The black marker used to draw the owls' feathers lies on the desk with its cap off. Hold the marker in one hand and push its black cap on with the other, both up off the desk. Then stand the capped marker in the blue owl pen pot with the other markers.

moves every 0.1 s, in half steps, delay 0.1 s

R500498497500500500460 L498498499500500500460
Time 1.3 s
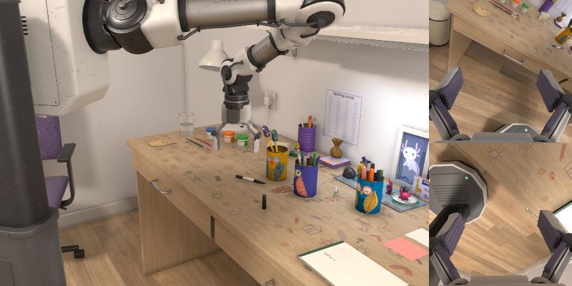C518 R511597529500600500596500474096e549499475 L344596618577537552564461433096e280500591

R503500503501504498460 L508500496498502499460
R506504512503510497460 L524504496496504499460
R509512527502518494468 L545508495490508500460
R512520546502526494500 L563512494486512499480
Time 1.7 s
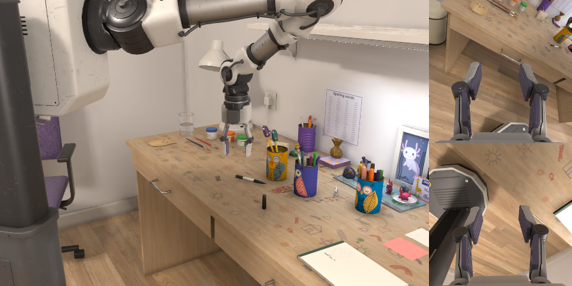C518 R512598530501600501595499469047e548494480 L348596617578538550562460433049e282500593

R512526561505532494500 L579516494481516498500
R515528571506538492500 L590518490480518497500
R517528572506540492500 L594516488477520497500
R518528573507540491500 L595516484477520497500
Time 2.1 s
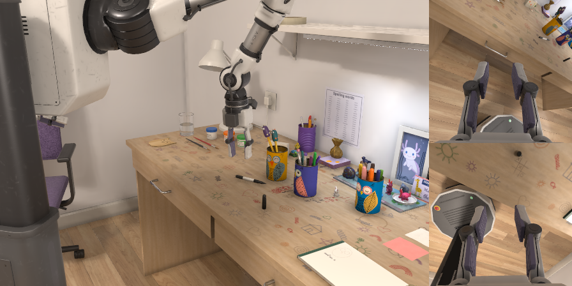C518 R515604543507600502585495448039e539479515 L364600617583542535554450432032e303499604

R517528575508538491500 L595516487477518497500
R517528578508538491500 L595516487480518497500
R519528579508540491500 L594516488480518497500
R520528580508540491500 L594516488478520495500
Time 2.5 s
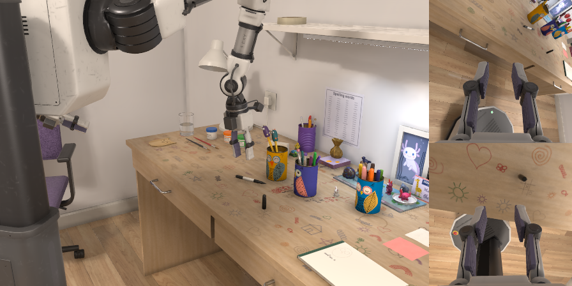C518 R518610559515599502568492427039e524479540 L384603614588545517544438435032e328501609

R519528579508540491500 L594516488477520497500
R520528577509538489500 L594516488477518497500
R520528575509540489500 L594516488478518498500
R518526571508540491500 L594516488480518497500
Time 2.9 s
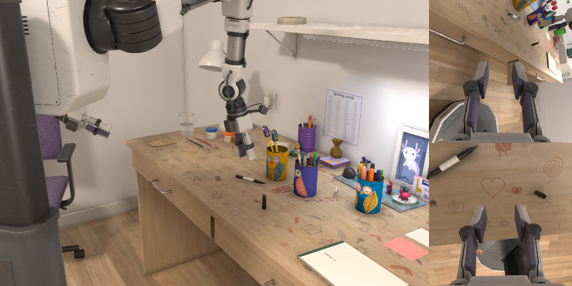C518 R522617575522598501545491411039e511485555 L403607612590544498534427441032e350504609

R516526567508540491500 L593516490478518495500
R516526564506538489500 L593516490478518495500
R516526557506538489500 L592516491477518497500
R514524550508538491500 L590514490480518497500
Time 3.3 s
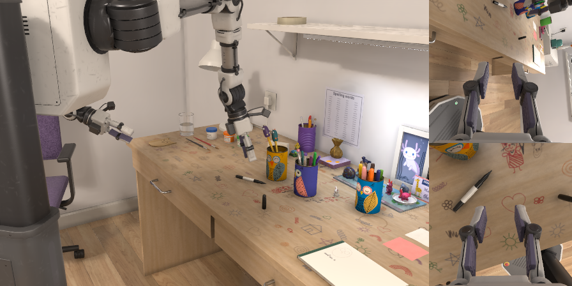C518 R526623589528596498518492402039e502495563 L423611610589540479525418449032e367511605

R512524543508540491500 L584512491480516497500
R510524536506538489500 L576512492483514496500
R508522525506536489500 L559510493487512497500
R506518518506532489500 L544508497491508498500
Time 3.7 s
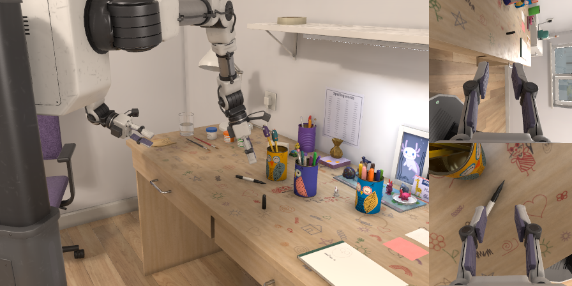C518 R529628597533594493490496401039e497505567 L440614609586535463518411458032e377522600

R507514511506526492500 L527504498493504499500
R503512505504518495500 L517502498496502499500
R501508498503510497500 L508500499498502499500
R498502499501504498500
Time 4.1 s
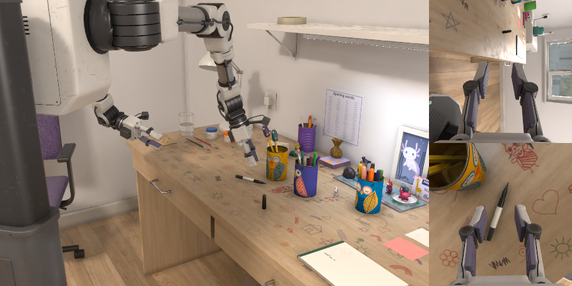C518 R530632600536593490474499404039e494512569 L446615608585533458516409462032e380528597

R498498499
hold
hold
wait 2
R497496495 L495496496
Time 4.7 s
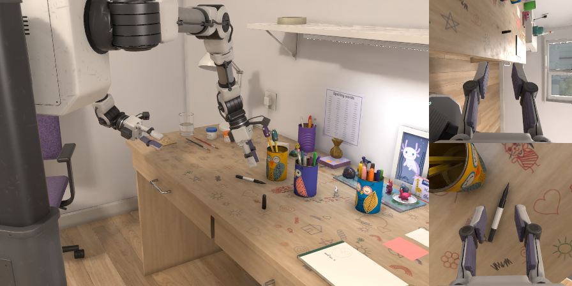C518 R530632600536593490473500404039e494513569 L447615608585532458516409462032e380529597

R497494495
L495496496
R497496497
hold
hold
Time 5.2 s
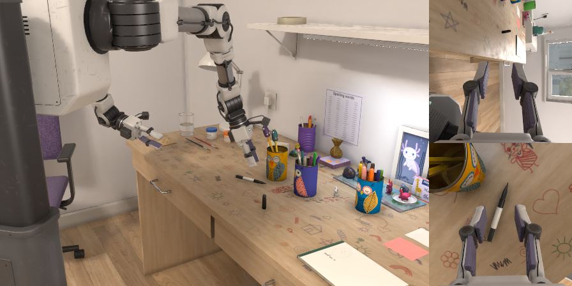C518 R530632600536593490473500404039e494513569 L446615608585532458516409462032e380529597

R502522494
R508546493
R510564490
R511562493
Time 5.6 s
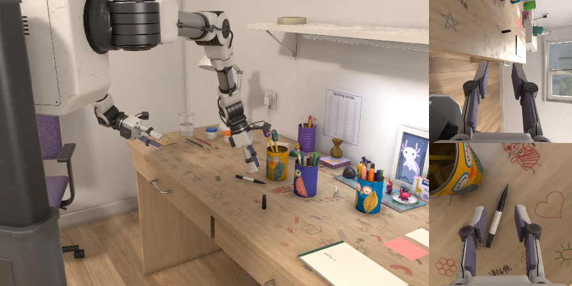C518 R531638599536593489473500404039e494518568 L446615608585532458516409462032e380529597

R508550493
R507534495501500498500
R501516496
hold
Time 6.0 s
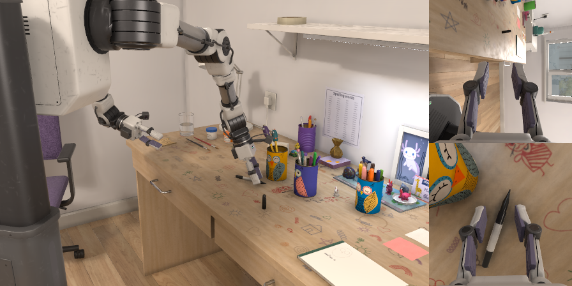C518 R533648598536593489472500404039e494530566 L446615608585532458516409462032e380529597

R498500496
hold
hold
R498500496500500500490
R498500496500500500490
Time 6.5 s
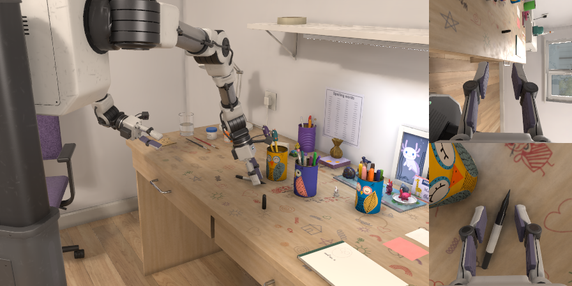C518 R533648598536593490472500404039e494531566 L446615608585532458516409462032e380529597

R498500496500500500490
R500500497500500500490
R500500497500500500490
R500502497500500500490
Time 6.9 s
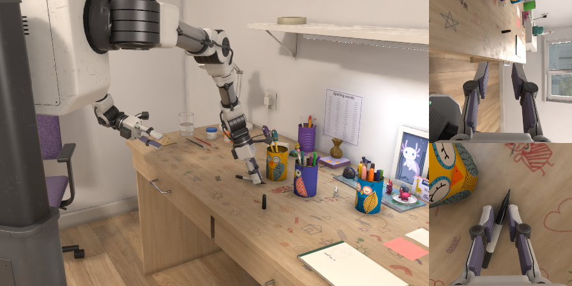C518 R533648598536593490473500404019e494530566 L446615608585532458516409462032e380529597

R498500496500500500490
R498500496498500499489
hold
hold
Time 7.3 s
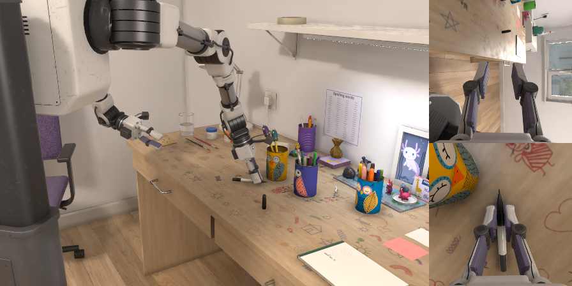C518 R533648599536593489473500404010e494530566 L446615608585532458516409462032e380529597

R495490496503500500500 L500496497
R493472497503496500500 L503494500503504503500
R483452502508488499500 L506492499505506504500
R471442505515478497500 L508492499508508506500
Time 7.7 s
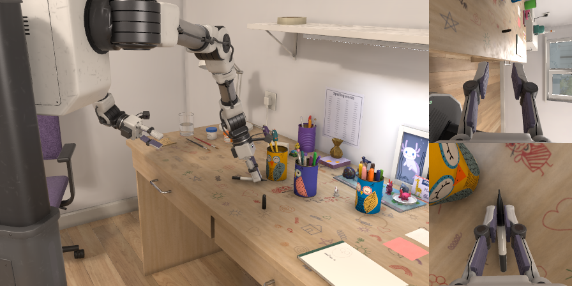C518 R533645599536593492475501403010e495528566 L447615608584534457516410460032e380528597

R457444506520474498500 L507492498508508506500
R444450506520472498500 L508490499508508506500
R437456508518472499500 L508490499507508508500
R427458511520470501500 L510490500507508508500
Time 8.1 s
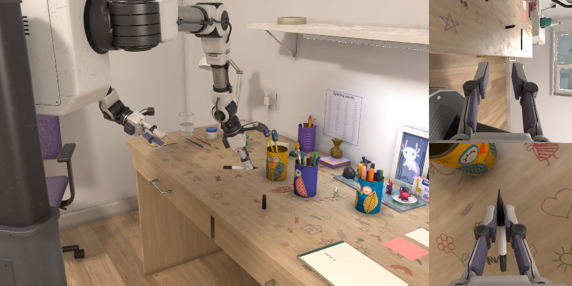C518 R524635601538592511493515401010e494512569 L449613608580539455518412455032e382526596

R423460510520472501500 L508492499508506506500
R412460514521470499500 L507494498506506505500
R405460516524468499500 L504494498506506505500
R397460520526466500500 L504494498505504504500
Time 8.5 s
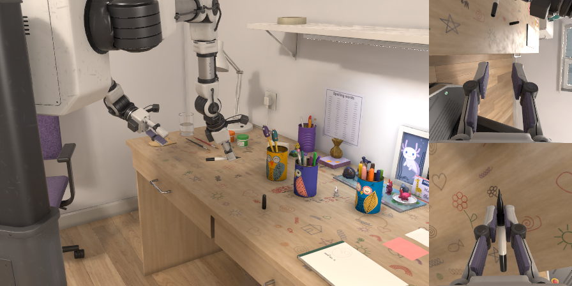C518 R508627603534589531513528405010e486502571 L451612609576545453519415450032e384524595

R396460521526466500500 L503494500503502503500
R400460520524468499500 L501496498502502501500
R407460517524468499500 L498496499
R422464514520472501500
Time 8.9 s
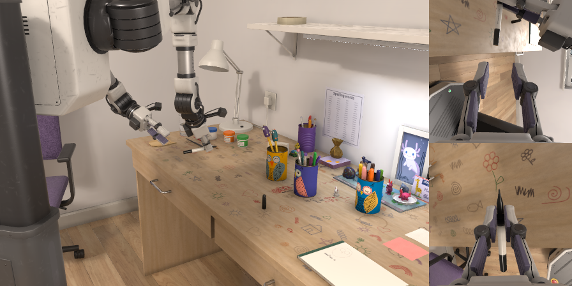C518 R488619607526582552533543416010e473496574 L452612609574547452520417448032e385523595

R439470512516478500500
R461478510513484500500
R477486507508490499500
R489492501504494501500
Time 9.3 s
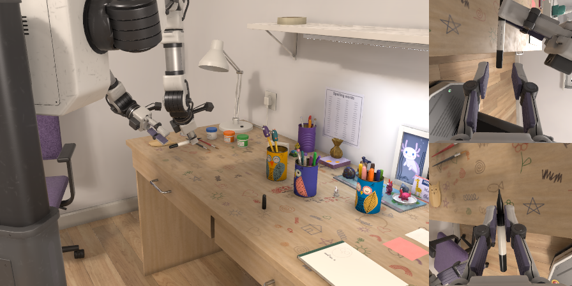C518 R477613609518576563545551426010e464494575 L452612609574547452520417448032e385523595

hold
hold
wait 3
R500500500
hold
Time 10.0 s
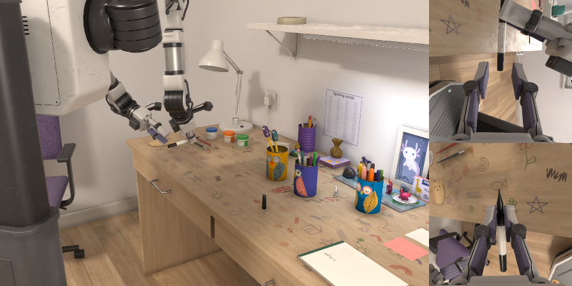C518 R476613610516575564546552428010e463493575 L452612609574547452520417448032e385523595

hold
hold
L510506488
L522516479501500498500
L530522473
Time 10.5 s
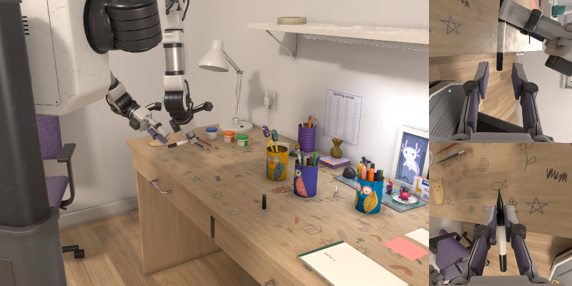C518 R476613610516575564546552428010e464494575 L453612609574547452520417448032e386523594

L531522474
L526516477
L518510484501498498500
L508504491
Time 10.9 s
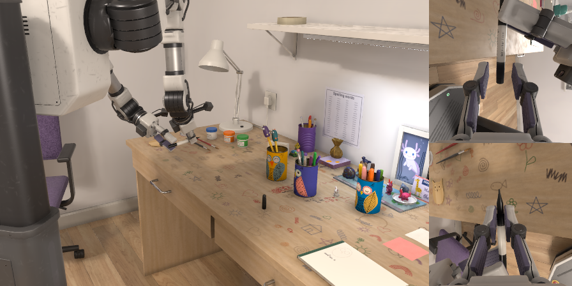C518 R476613610516575564546552428010e464494575 L459617604574547452519417448032e389529591

hold
hold
hold
L500498497500500500468
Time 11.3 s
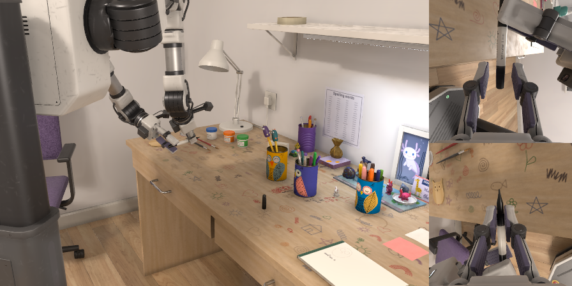C518 R476613610516575564546552428010e464494575 L460618603575547453519417448032e389529591

hold
hold
hold
R498498499501500498500
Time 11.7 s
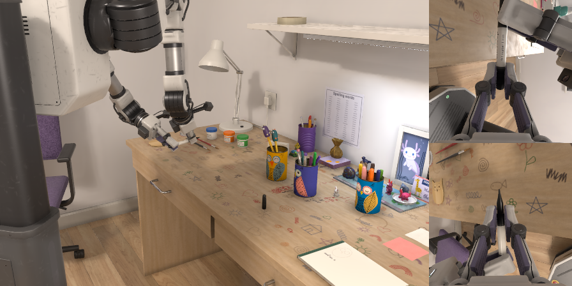C518 R476613610516575564546551428010e464494575 L461618603575547453519417447009e390529591

hold
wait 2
R498498499500500500522
hold
hold
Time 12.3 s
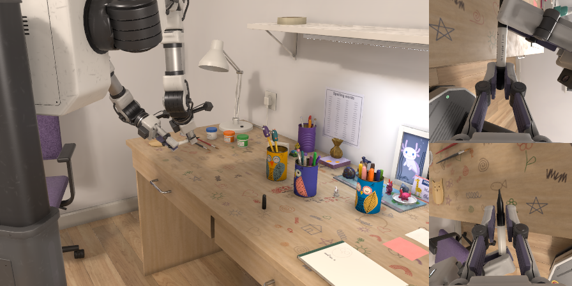C518 R476613610516575564546551428024e463494575 L461618603575547453519417448009e390529590

hold
R500492487498500499500
R504482470497502497500
R517476444492504494500 L497496497
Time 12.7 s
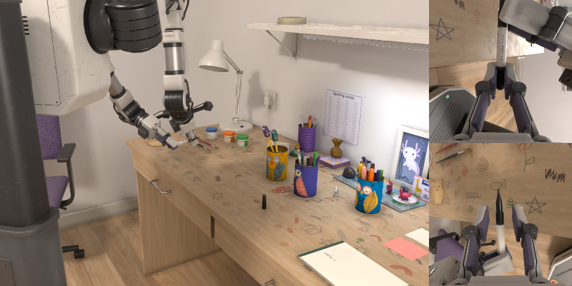C518 R476612609517576563546551427032e463493575 L461618603575547453519417448009e389529591

R534480422486504492500
R551490410483504489500
R562498406482506488500
R568506406483506489500
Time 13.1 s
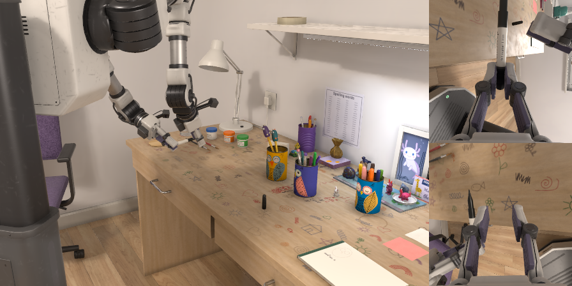C518 R484609593523580556547541422032e469488574 L460617603575547453519417448009e389529591

R569510404482506491500
R569514407485506490500
R571516411485506490500
R574520411485506490500
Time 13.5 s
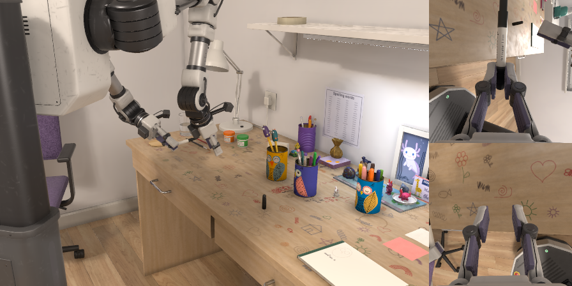C518 R498612575530584546546529416032e490490568 L460618603575547453519417448009e389529591

R573524412483506489500
R574526414483506489500
R575530416482506488500
R570532425482506488500
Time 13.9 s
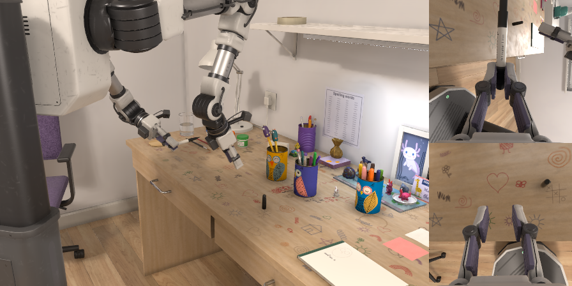C518 R513617558536586535545517412032e513495556 L461618603575547453519417448009e389529591

R563534438482506488500
R549530455483506489500
R530524475488504490500
R514516488492502494500
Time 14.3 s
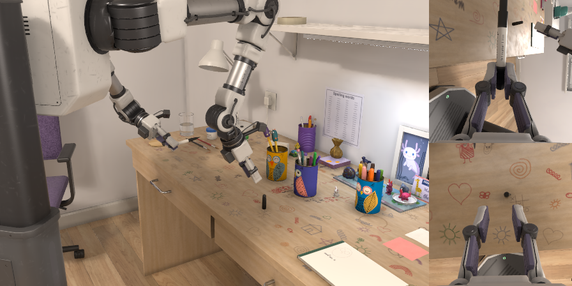C518 R525623547544587524542503409032e525502546 L461617603575547453519417448009e389529591

hold
hold
R498498499
hold
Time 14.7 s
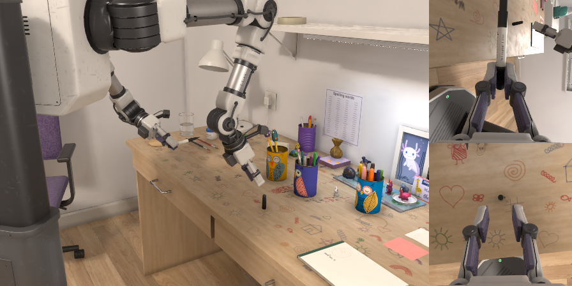C518 R527625546545587521542500409032e525504546 L460618603575547453519417448009e389529591

R500502500
R509520502498500499500
R519542505
R525556510
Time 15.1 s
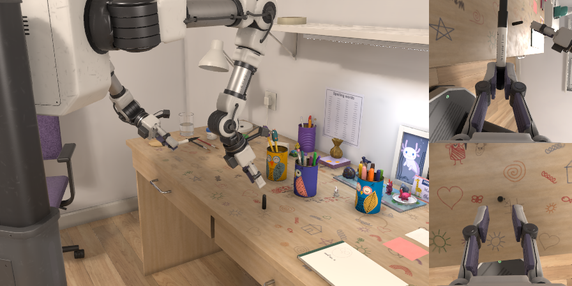C518 R528628546546586521542500409032e524505547 L460617603575547453519417448009e389529591

R525556510
R519546508
R512532504
R504514501
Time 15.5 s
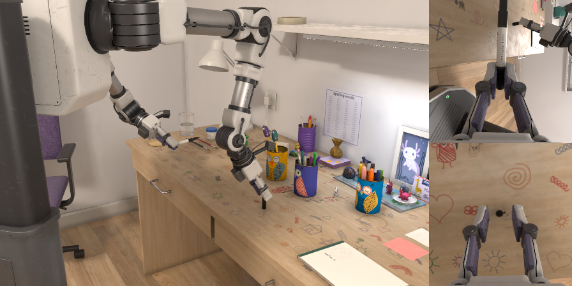C518 R533639548546587521542499409032e522515550 L461618603575547453519417448009e389529591

hold
hold
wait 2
R498498499500500500468
hold
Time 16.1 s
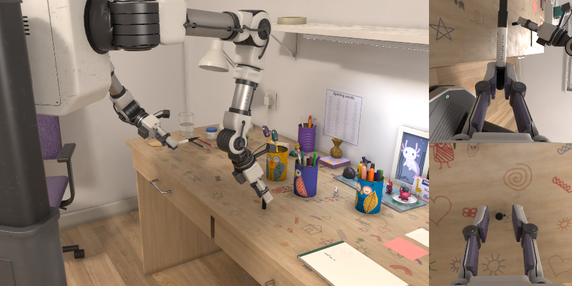C518 R534640549546587521542500409032e521517550 L460618603575547453519417448009e389529591

hold
hold
R497490500 L498500499504502498500
R496474502 L498502499508504496500
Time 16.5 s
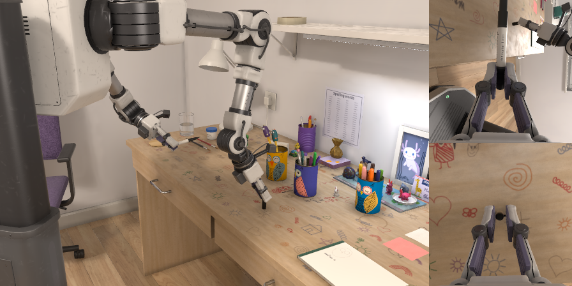C518 R534640549546587521542500409015e521517550 L460618603575547453519417448009e389529591

R490460510503500505500 L499504502516506493500
R484450520507496513500 L502506504523506490500
R477444532509494520500 L503508505528508487500
R469438545511492524500 L503510505531510487500
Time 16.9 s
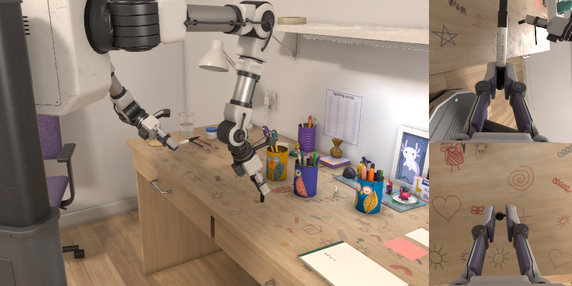C518 R532634551542588523543503410015e524509547 L461619604575548455514422439009e389530590

R462438554512492527500 L505510507532510485500
R457440560512492527500 L504510508532510485500
R457444560511494524500 L502510507532510485500
R456446565512494523500 L504510508534510483500
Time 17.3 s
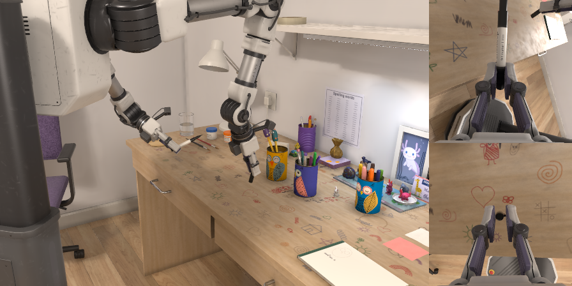C518 R525622561525592531545517412015e528495541 L463621605577550460501436423009e390531590

R455450566512492523500 L505510507532510485500
R453454568512492523500 L503510505532510485500
R452456567512494523500 L503510505532508485500
R451456568513494526500 L505510507532510485500
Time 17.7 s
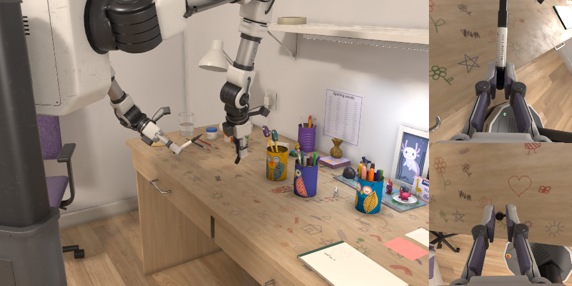C518 R517612574509592539545531416015e524485542 L464624607579550466489456411009e390533589

R449458567513492526500 L504508508532510485500
R449460570514492527500 L504510508532510485500
R450466562513492528500 L503510505531510484500
R453472555513492528500 L503508505530510485500
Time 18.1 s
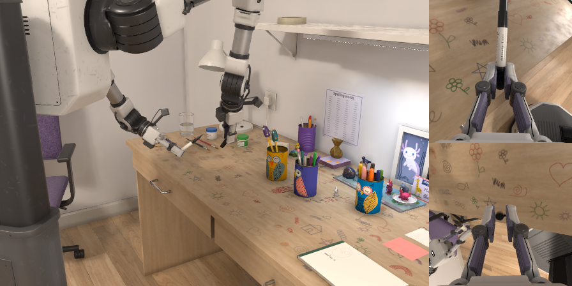C518 R507604589492588546542545421015e518479547 L465626609582549471479479404009e389537589

R461480543513492526500 L502506504526506487500
R468488531511494522500 L502504501520506491500
R475496518509494517500 L500502500513504493500
R480500509507496513500 L498500499509502495500
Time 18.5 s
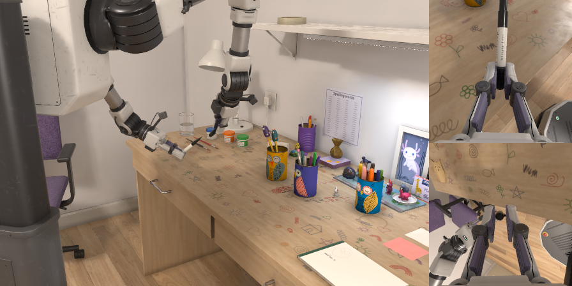C518 R499600598475582552537558427015e515479549 L466628611585546475473499404009e388540588

R486502504504498508500
L497498497
hold
hold
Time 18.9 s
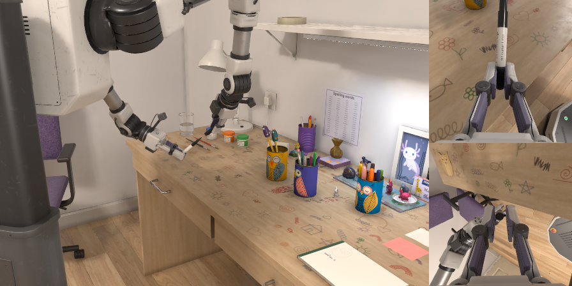C518 R497601600469578554535562430015e515482550 L467629611586546476472503404009e388541587

hold
R497498497
hold
L498496496
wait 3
R488504503501496498500
R479512507503492497500
R477516507
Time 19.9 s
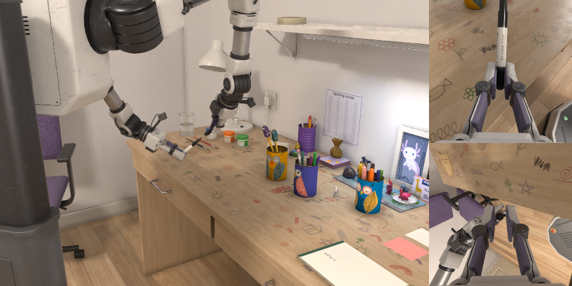C518 R497601600469578554535562430015e514482551 L467629611586546476472503404009e388541587

R478516505
R478516502
R478516502
R479514504
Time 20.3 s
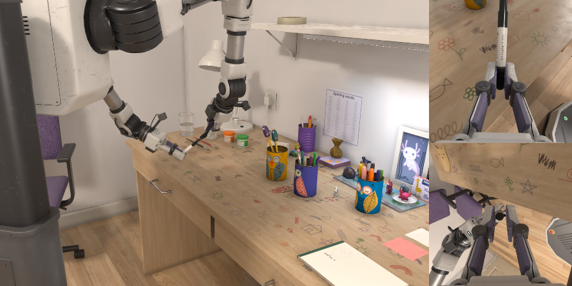C518 R492605602468578553538562432015e510485556 L467629611586546476472503404009e388541587

R479516504
R476516504
R478514505
R479514504
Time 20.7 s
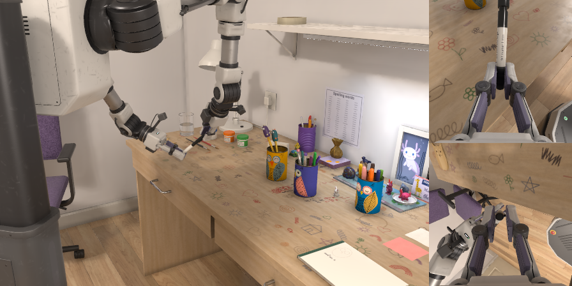C518 R489608603468578554538562432015e506488560 L467629611586546476472503404009e388541587

R478516502 L502492494501502498500
R482514501 L505490494501502498500
R484510500
hold
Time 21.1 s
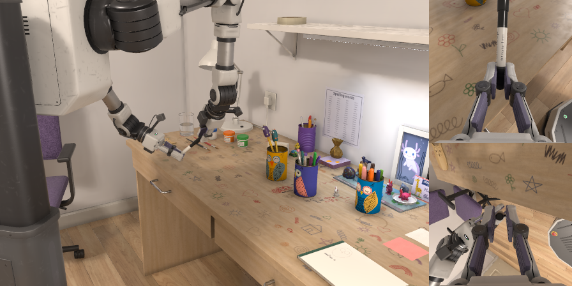C518 R487610604469578554538563432015e503489561 L465630611585546476472503404009e387541588

hold
R494502498
R504494495
R508490493
R507490495500498500500
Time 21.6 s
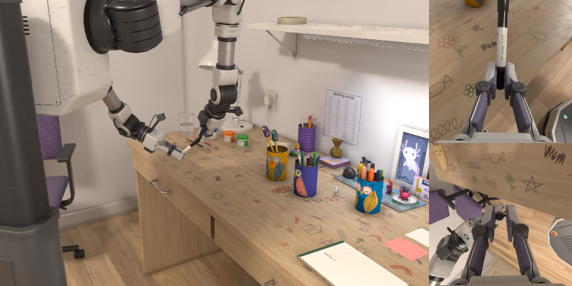C518 R487609604468578554538563432015e504489561 L466629611586546476472503404009e388541588

hold
R500496497
hold
hold
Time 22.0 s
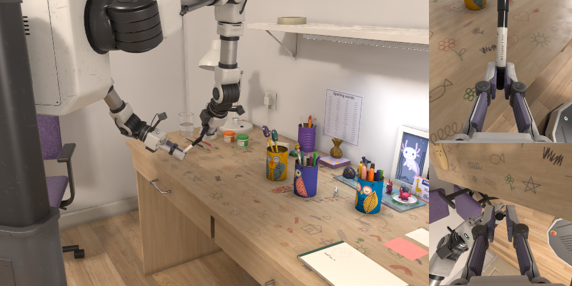C518 R488608603468578554538563432015e506488560 L467629611586545476472503404009e388541587

L495498496500500500523
hold
hold
L497496497
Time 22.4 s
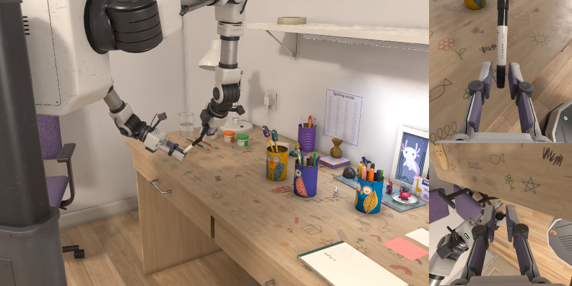C518 R489608603468578554538563432015e506488559 L467629611586546476472503404032e388541587

R500494497500502497500 L494494498
R505488497501506493500 L487490500
R515478491500510487500 L478486502
R528466487499516479500 L471482505
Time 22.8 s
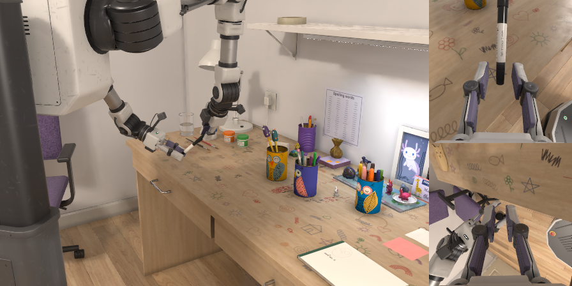C518 R489607603470579554538562431015e506487559 L466628611586546476472503404032e388540588

R545456479498520473500 L467480507
R562448473498524470500 L464480507
R577444464497524469500 L465480505
R587446459495524471500 L469482503
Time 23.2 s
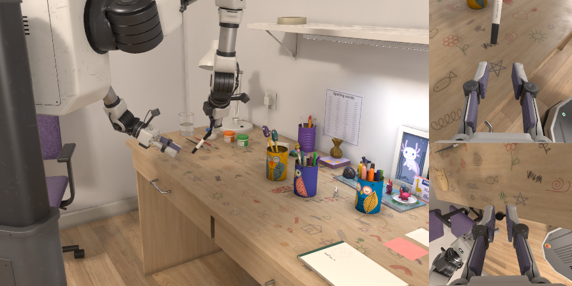C518 R498599600490582557539555426015e508477554 L460625613586546476472503404032e386534591

R593446457496524473500 L473484504
R596448457496524476500 L478486505
R599450456495522478500 L480488502
R597456455493522479500 L484490500
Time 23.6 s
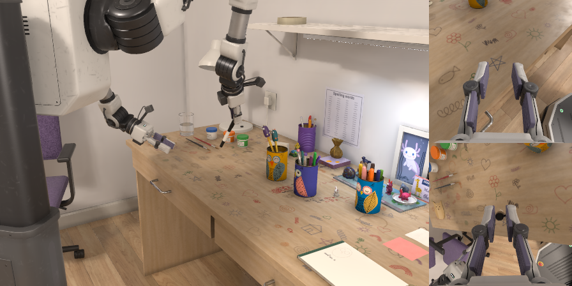C518 R517589591514583554535547419015e519469539 L455622614586546476472503404032e384529594

R599458454493522479500 L489492501
R600462452492522481500
R603464452491520483500
R603466452490520484500
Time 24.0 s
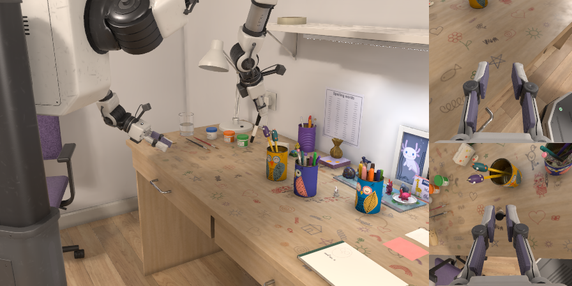C518 R537581582531582548529539413015e532468519 L453621615586546476472503404032e384528595

R603470452488518486500
R603472452487518487500
R604476450488518490500
R604478450488518490500
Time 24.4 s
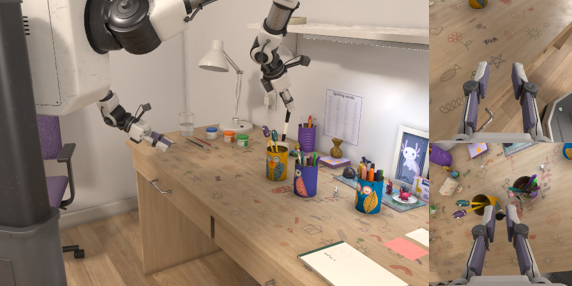C518 R558575573543582537522531407015e541473499 L453621614586546476472503404032e384528595

R605482449486516492500
R605484449485514493500
R604488447484512495500
R604490447483512496500
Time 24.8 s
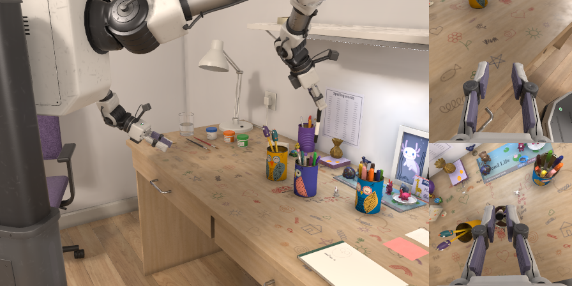C518 R579573564550583525513521403015e545481486 L453621614586546476472503404032e384528595

R602496446483512496500
R601502445483510499500
R591510450483508499500
R575516458483508499500 L497498497
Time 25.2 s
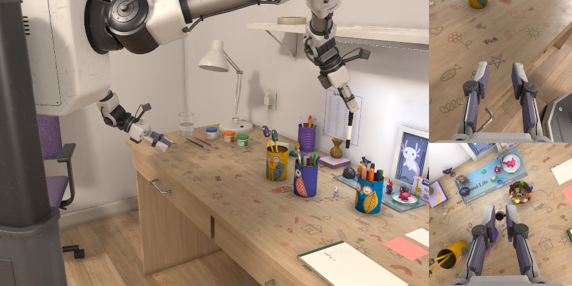C518 R599573554551585512507510401015e546484485 L453621615586546476472503404032e383528595

R552518470484506500500
R528516481489504501500
R510510490493502502500
hold
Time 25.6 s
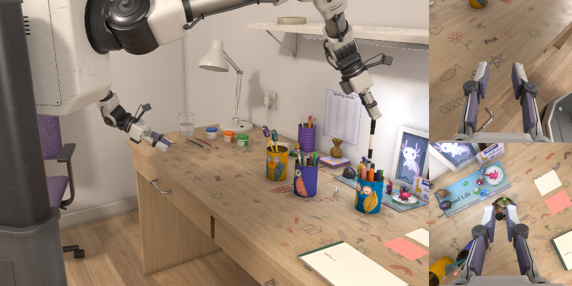C518 R611577548550587501503500400015e546485493 L453621615586546476472503404032e383528595

R498498496
hold
hold
hold
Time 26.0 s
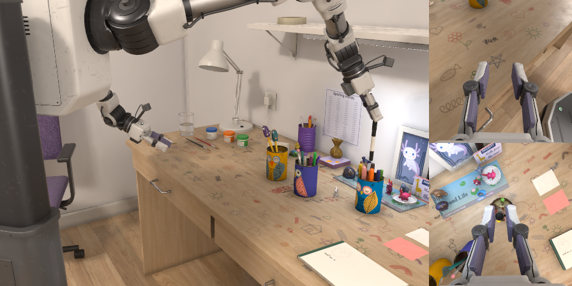C518 R612578548550587500502498400015e545485495 L453621614586546476472503404032e383528595

hold
R495496496
R494494495 L498498499
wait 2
L497498497
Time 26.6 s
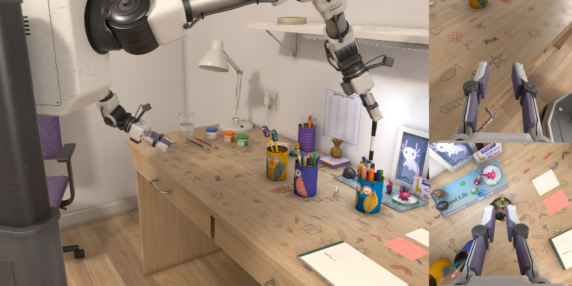C518 R611578548550587500502498400015e546485495 L453621615586546476472503404032e383528595

hold
R497500497
R497520497
R497544497
R495566496
R495580496500502500500
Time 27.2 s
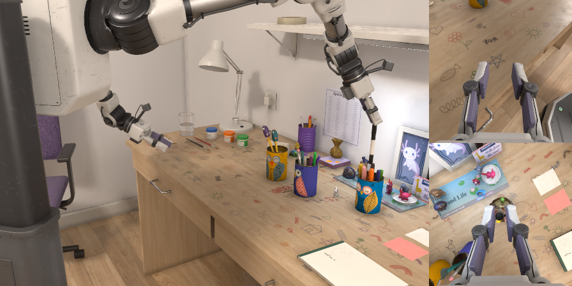C518 R612582548550587500502498400015e545486498 L453621614586546476472503404032e383528595

R496582499
R496578499
R494562498
R494548495 L497498497
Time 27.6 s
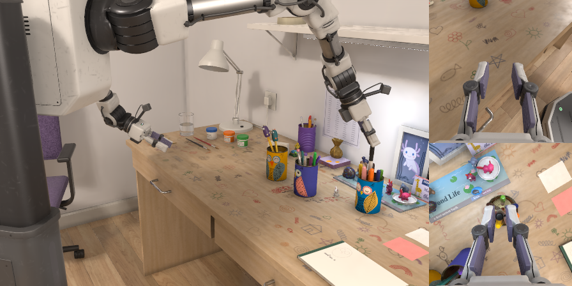C518 R612599548550587499501498400015e544494510 L453622615586546476472503404032e383528595

R494536498
R495532496
R494532498
R494530498
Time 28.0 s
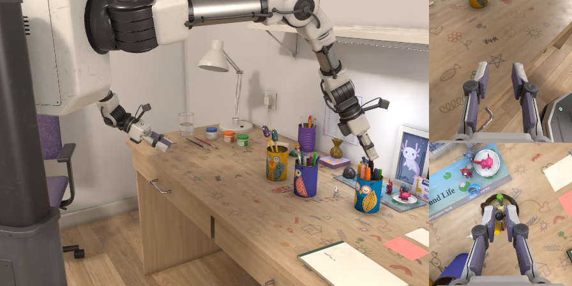C518 R612608548549587499501498400015e543501516 L453622615586546476472503404032e383528595

R495526496
R495530493
R498530490500500503500
hold
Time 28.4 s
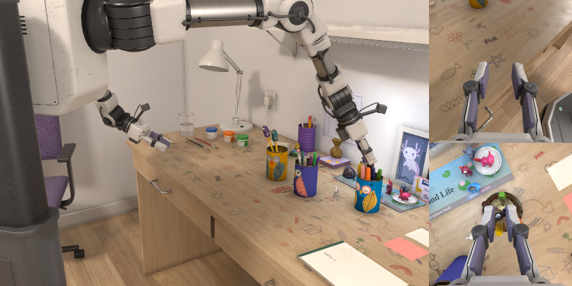C518 R611611549551586500502499400015e542505520 L452621614586545476472503404032e383528595

hold
R500526487
L503498500
hold
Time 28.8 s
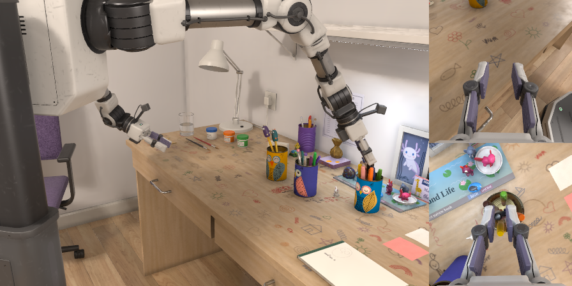C518 R611612549551586500502499400015e542506520 L452621614586545476472503404032e383529595

hold
hold
R490486497
L493496497
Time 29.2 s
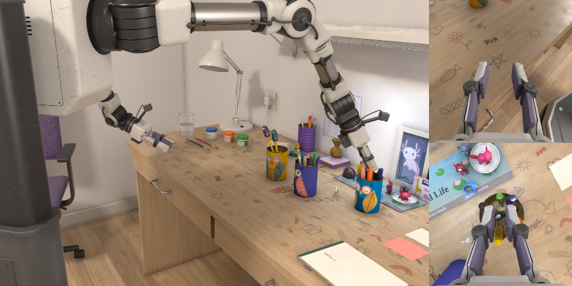C518 R612616548549587499501498400015e542507520 L453622615586546476471503404032e384528595

hold
hold
R497498497 L500500497
hold
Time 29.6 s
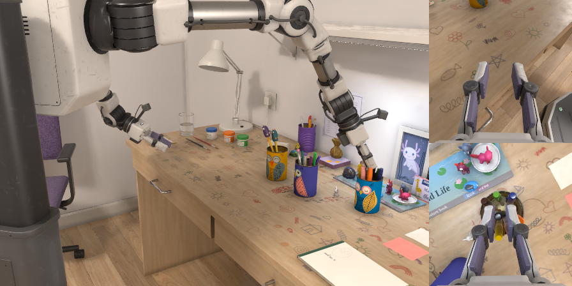C518 R612615548549587499501498400015e542507520 L453621615586546476472503404032e383528595

hold
hold
hold
hold
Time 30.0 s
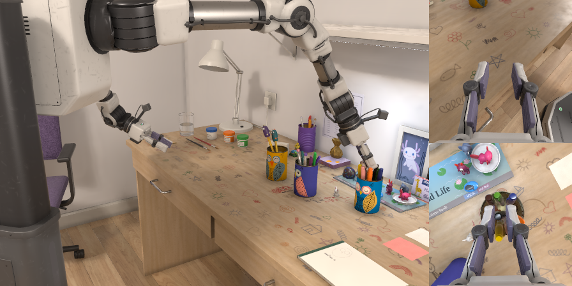C518 R612615548549587499501499400015e542507520 L453622614586546476472503404032e383528595

hold
R495496496500500500510
R495496496500500500506
hold
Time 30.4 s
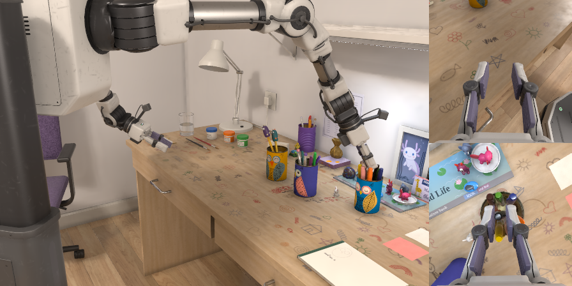C518 R612615548549587499501498400018e542507520 L453622615586546476472503404032e383528595

R493496497
R493492497
R493480497
R493462497
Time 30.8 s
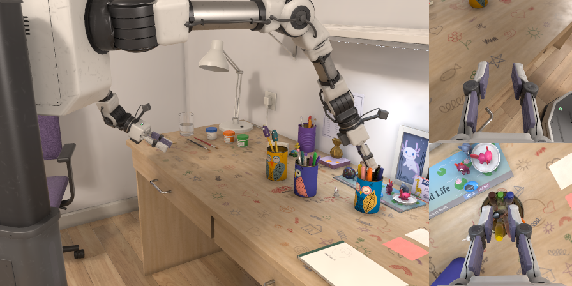C518 R612615548549587499501498400021e542507520 L453622615586546476472503404032e383528595

R490442497
R485428496
R480414497
R477406497
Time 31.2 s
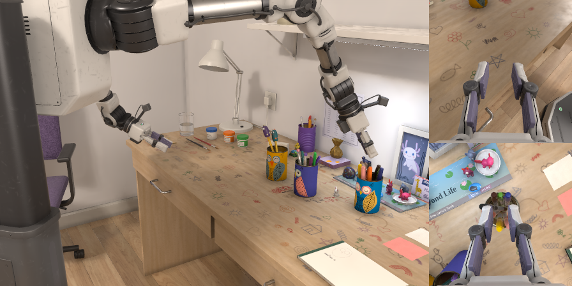C518 R610603548549587500502499400021e544498514 L453622615586546476472503404032e383528595

R477412497
R480428497
R484448497
R490464497
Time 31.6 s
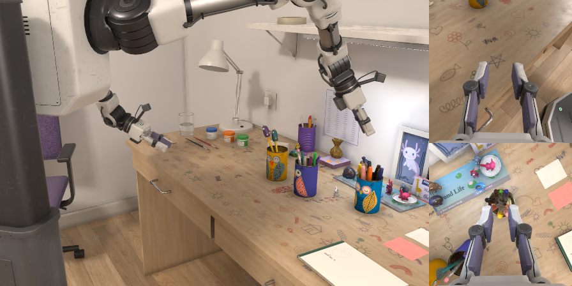C518 R607587548549587500502499400021e545488500 L453621614586546476472503404032e383528595

hold
R495492496
R495496496
hold
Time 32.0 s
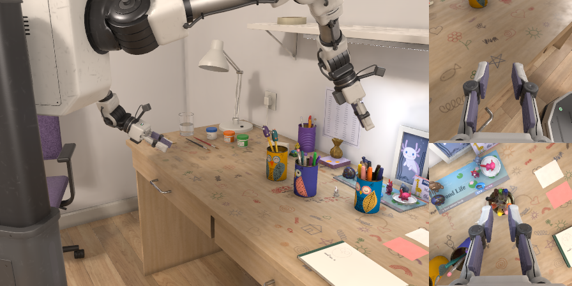C518 R606584548549587499501499400021e546486497 L453622615586546476472503404032e383528595

hold
hold
hold
hold
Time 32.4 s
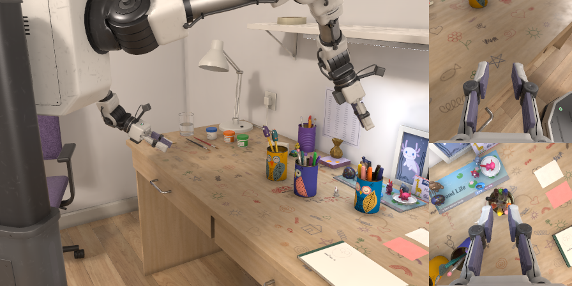C518 R606584548549587499501498400021e546486497 L453622615586546476472503404032e383528595

hold
hold
hold
hold
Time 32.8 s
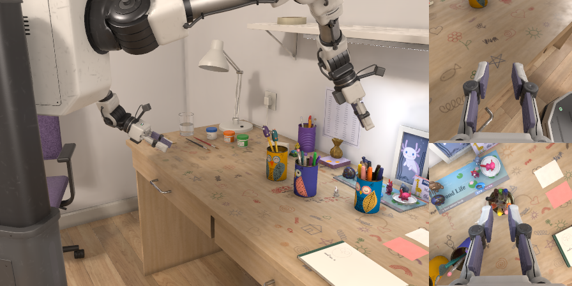C518 R606584548549587499501498400021e546486497 L453622615586546476472503404032e383528595

hold
hold
hold
hold
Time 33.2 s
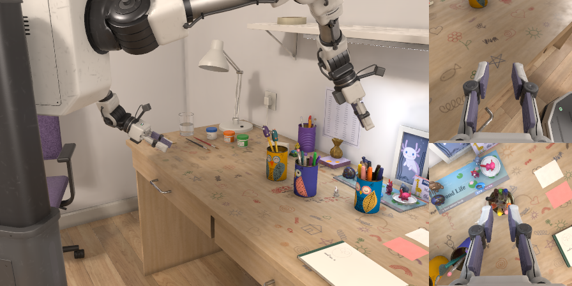C518 R606584548549587499501498400021e546486497 L453622615586546476472503404032e383528595

done
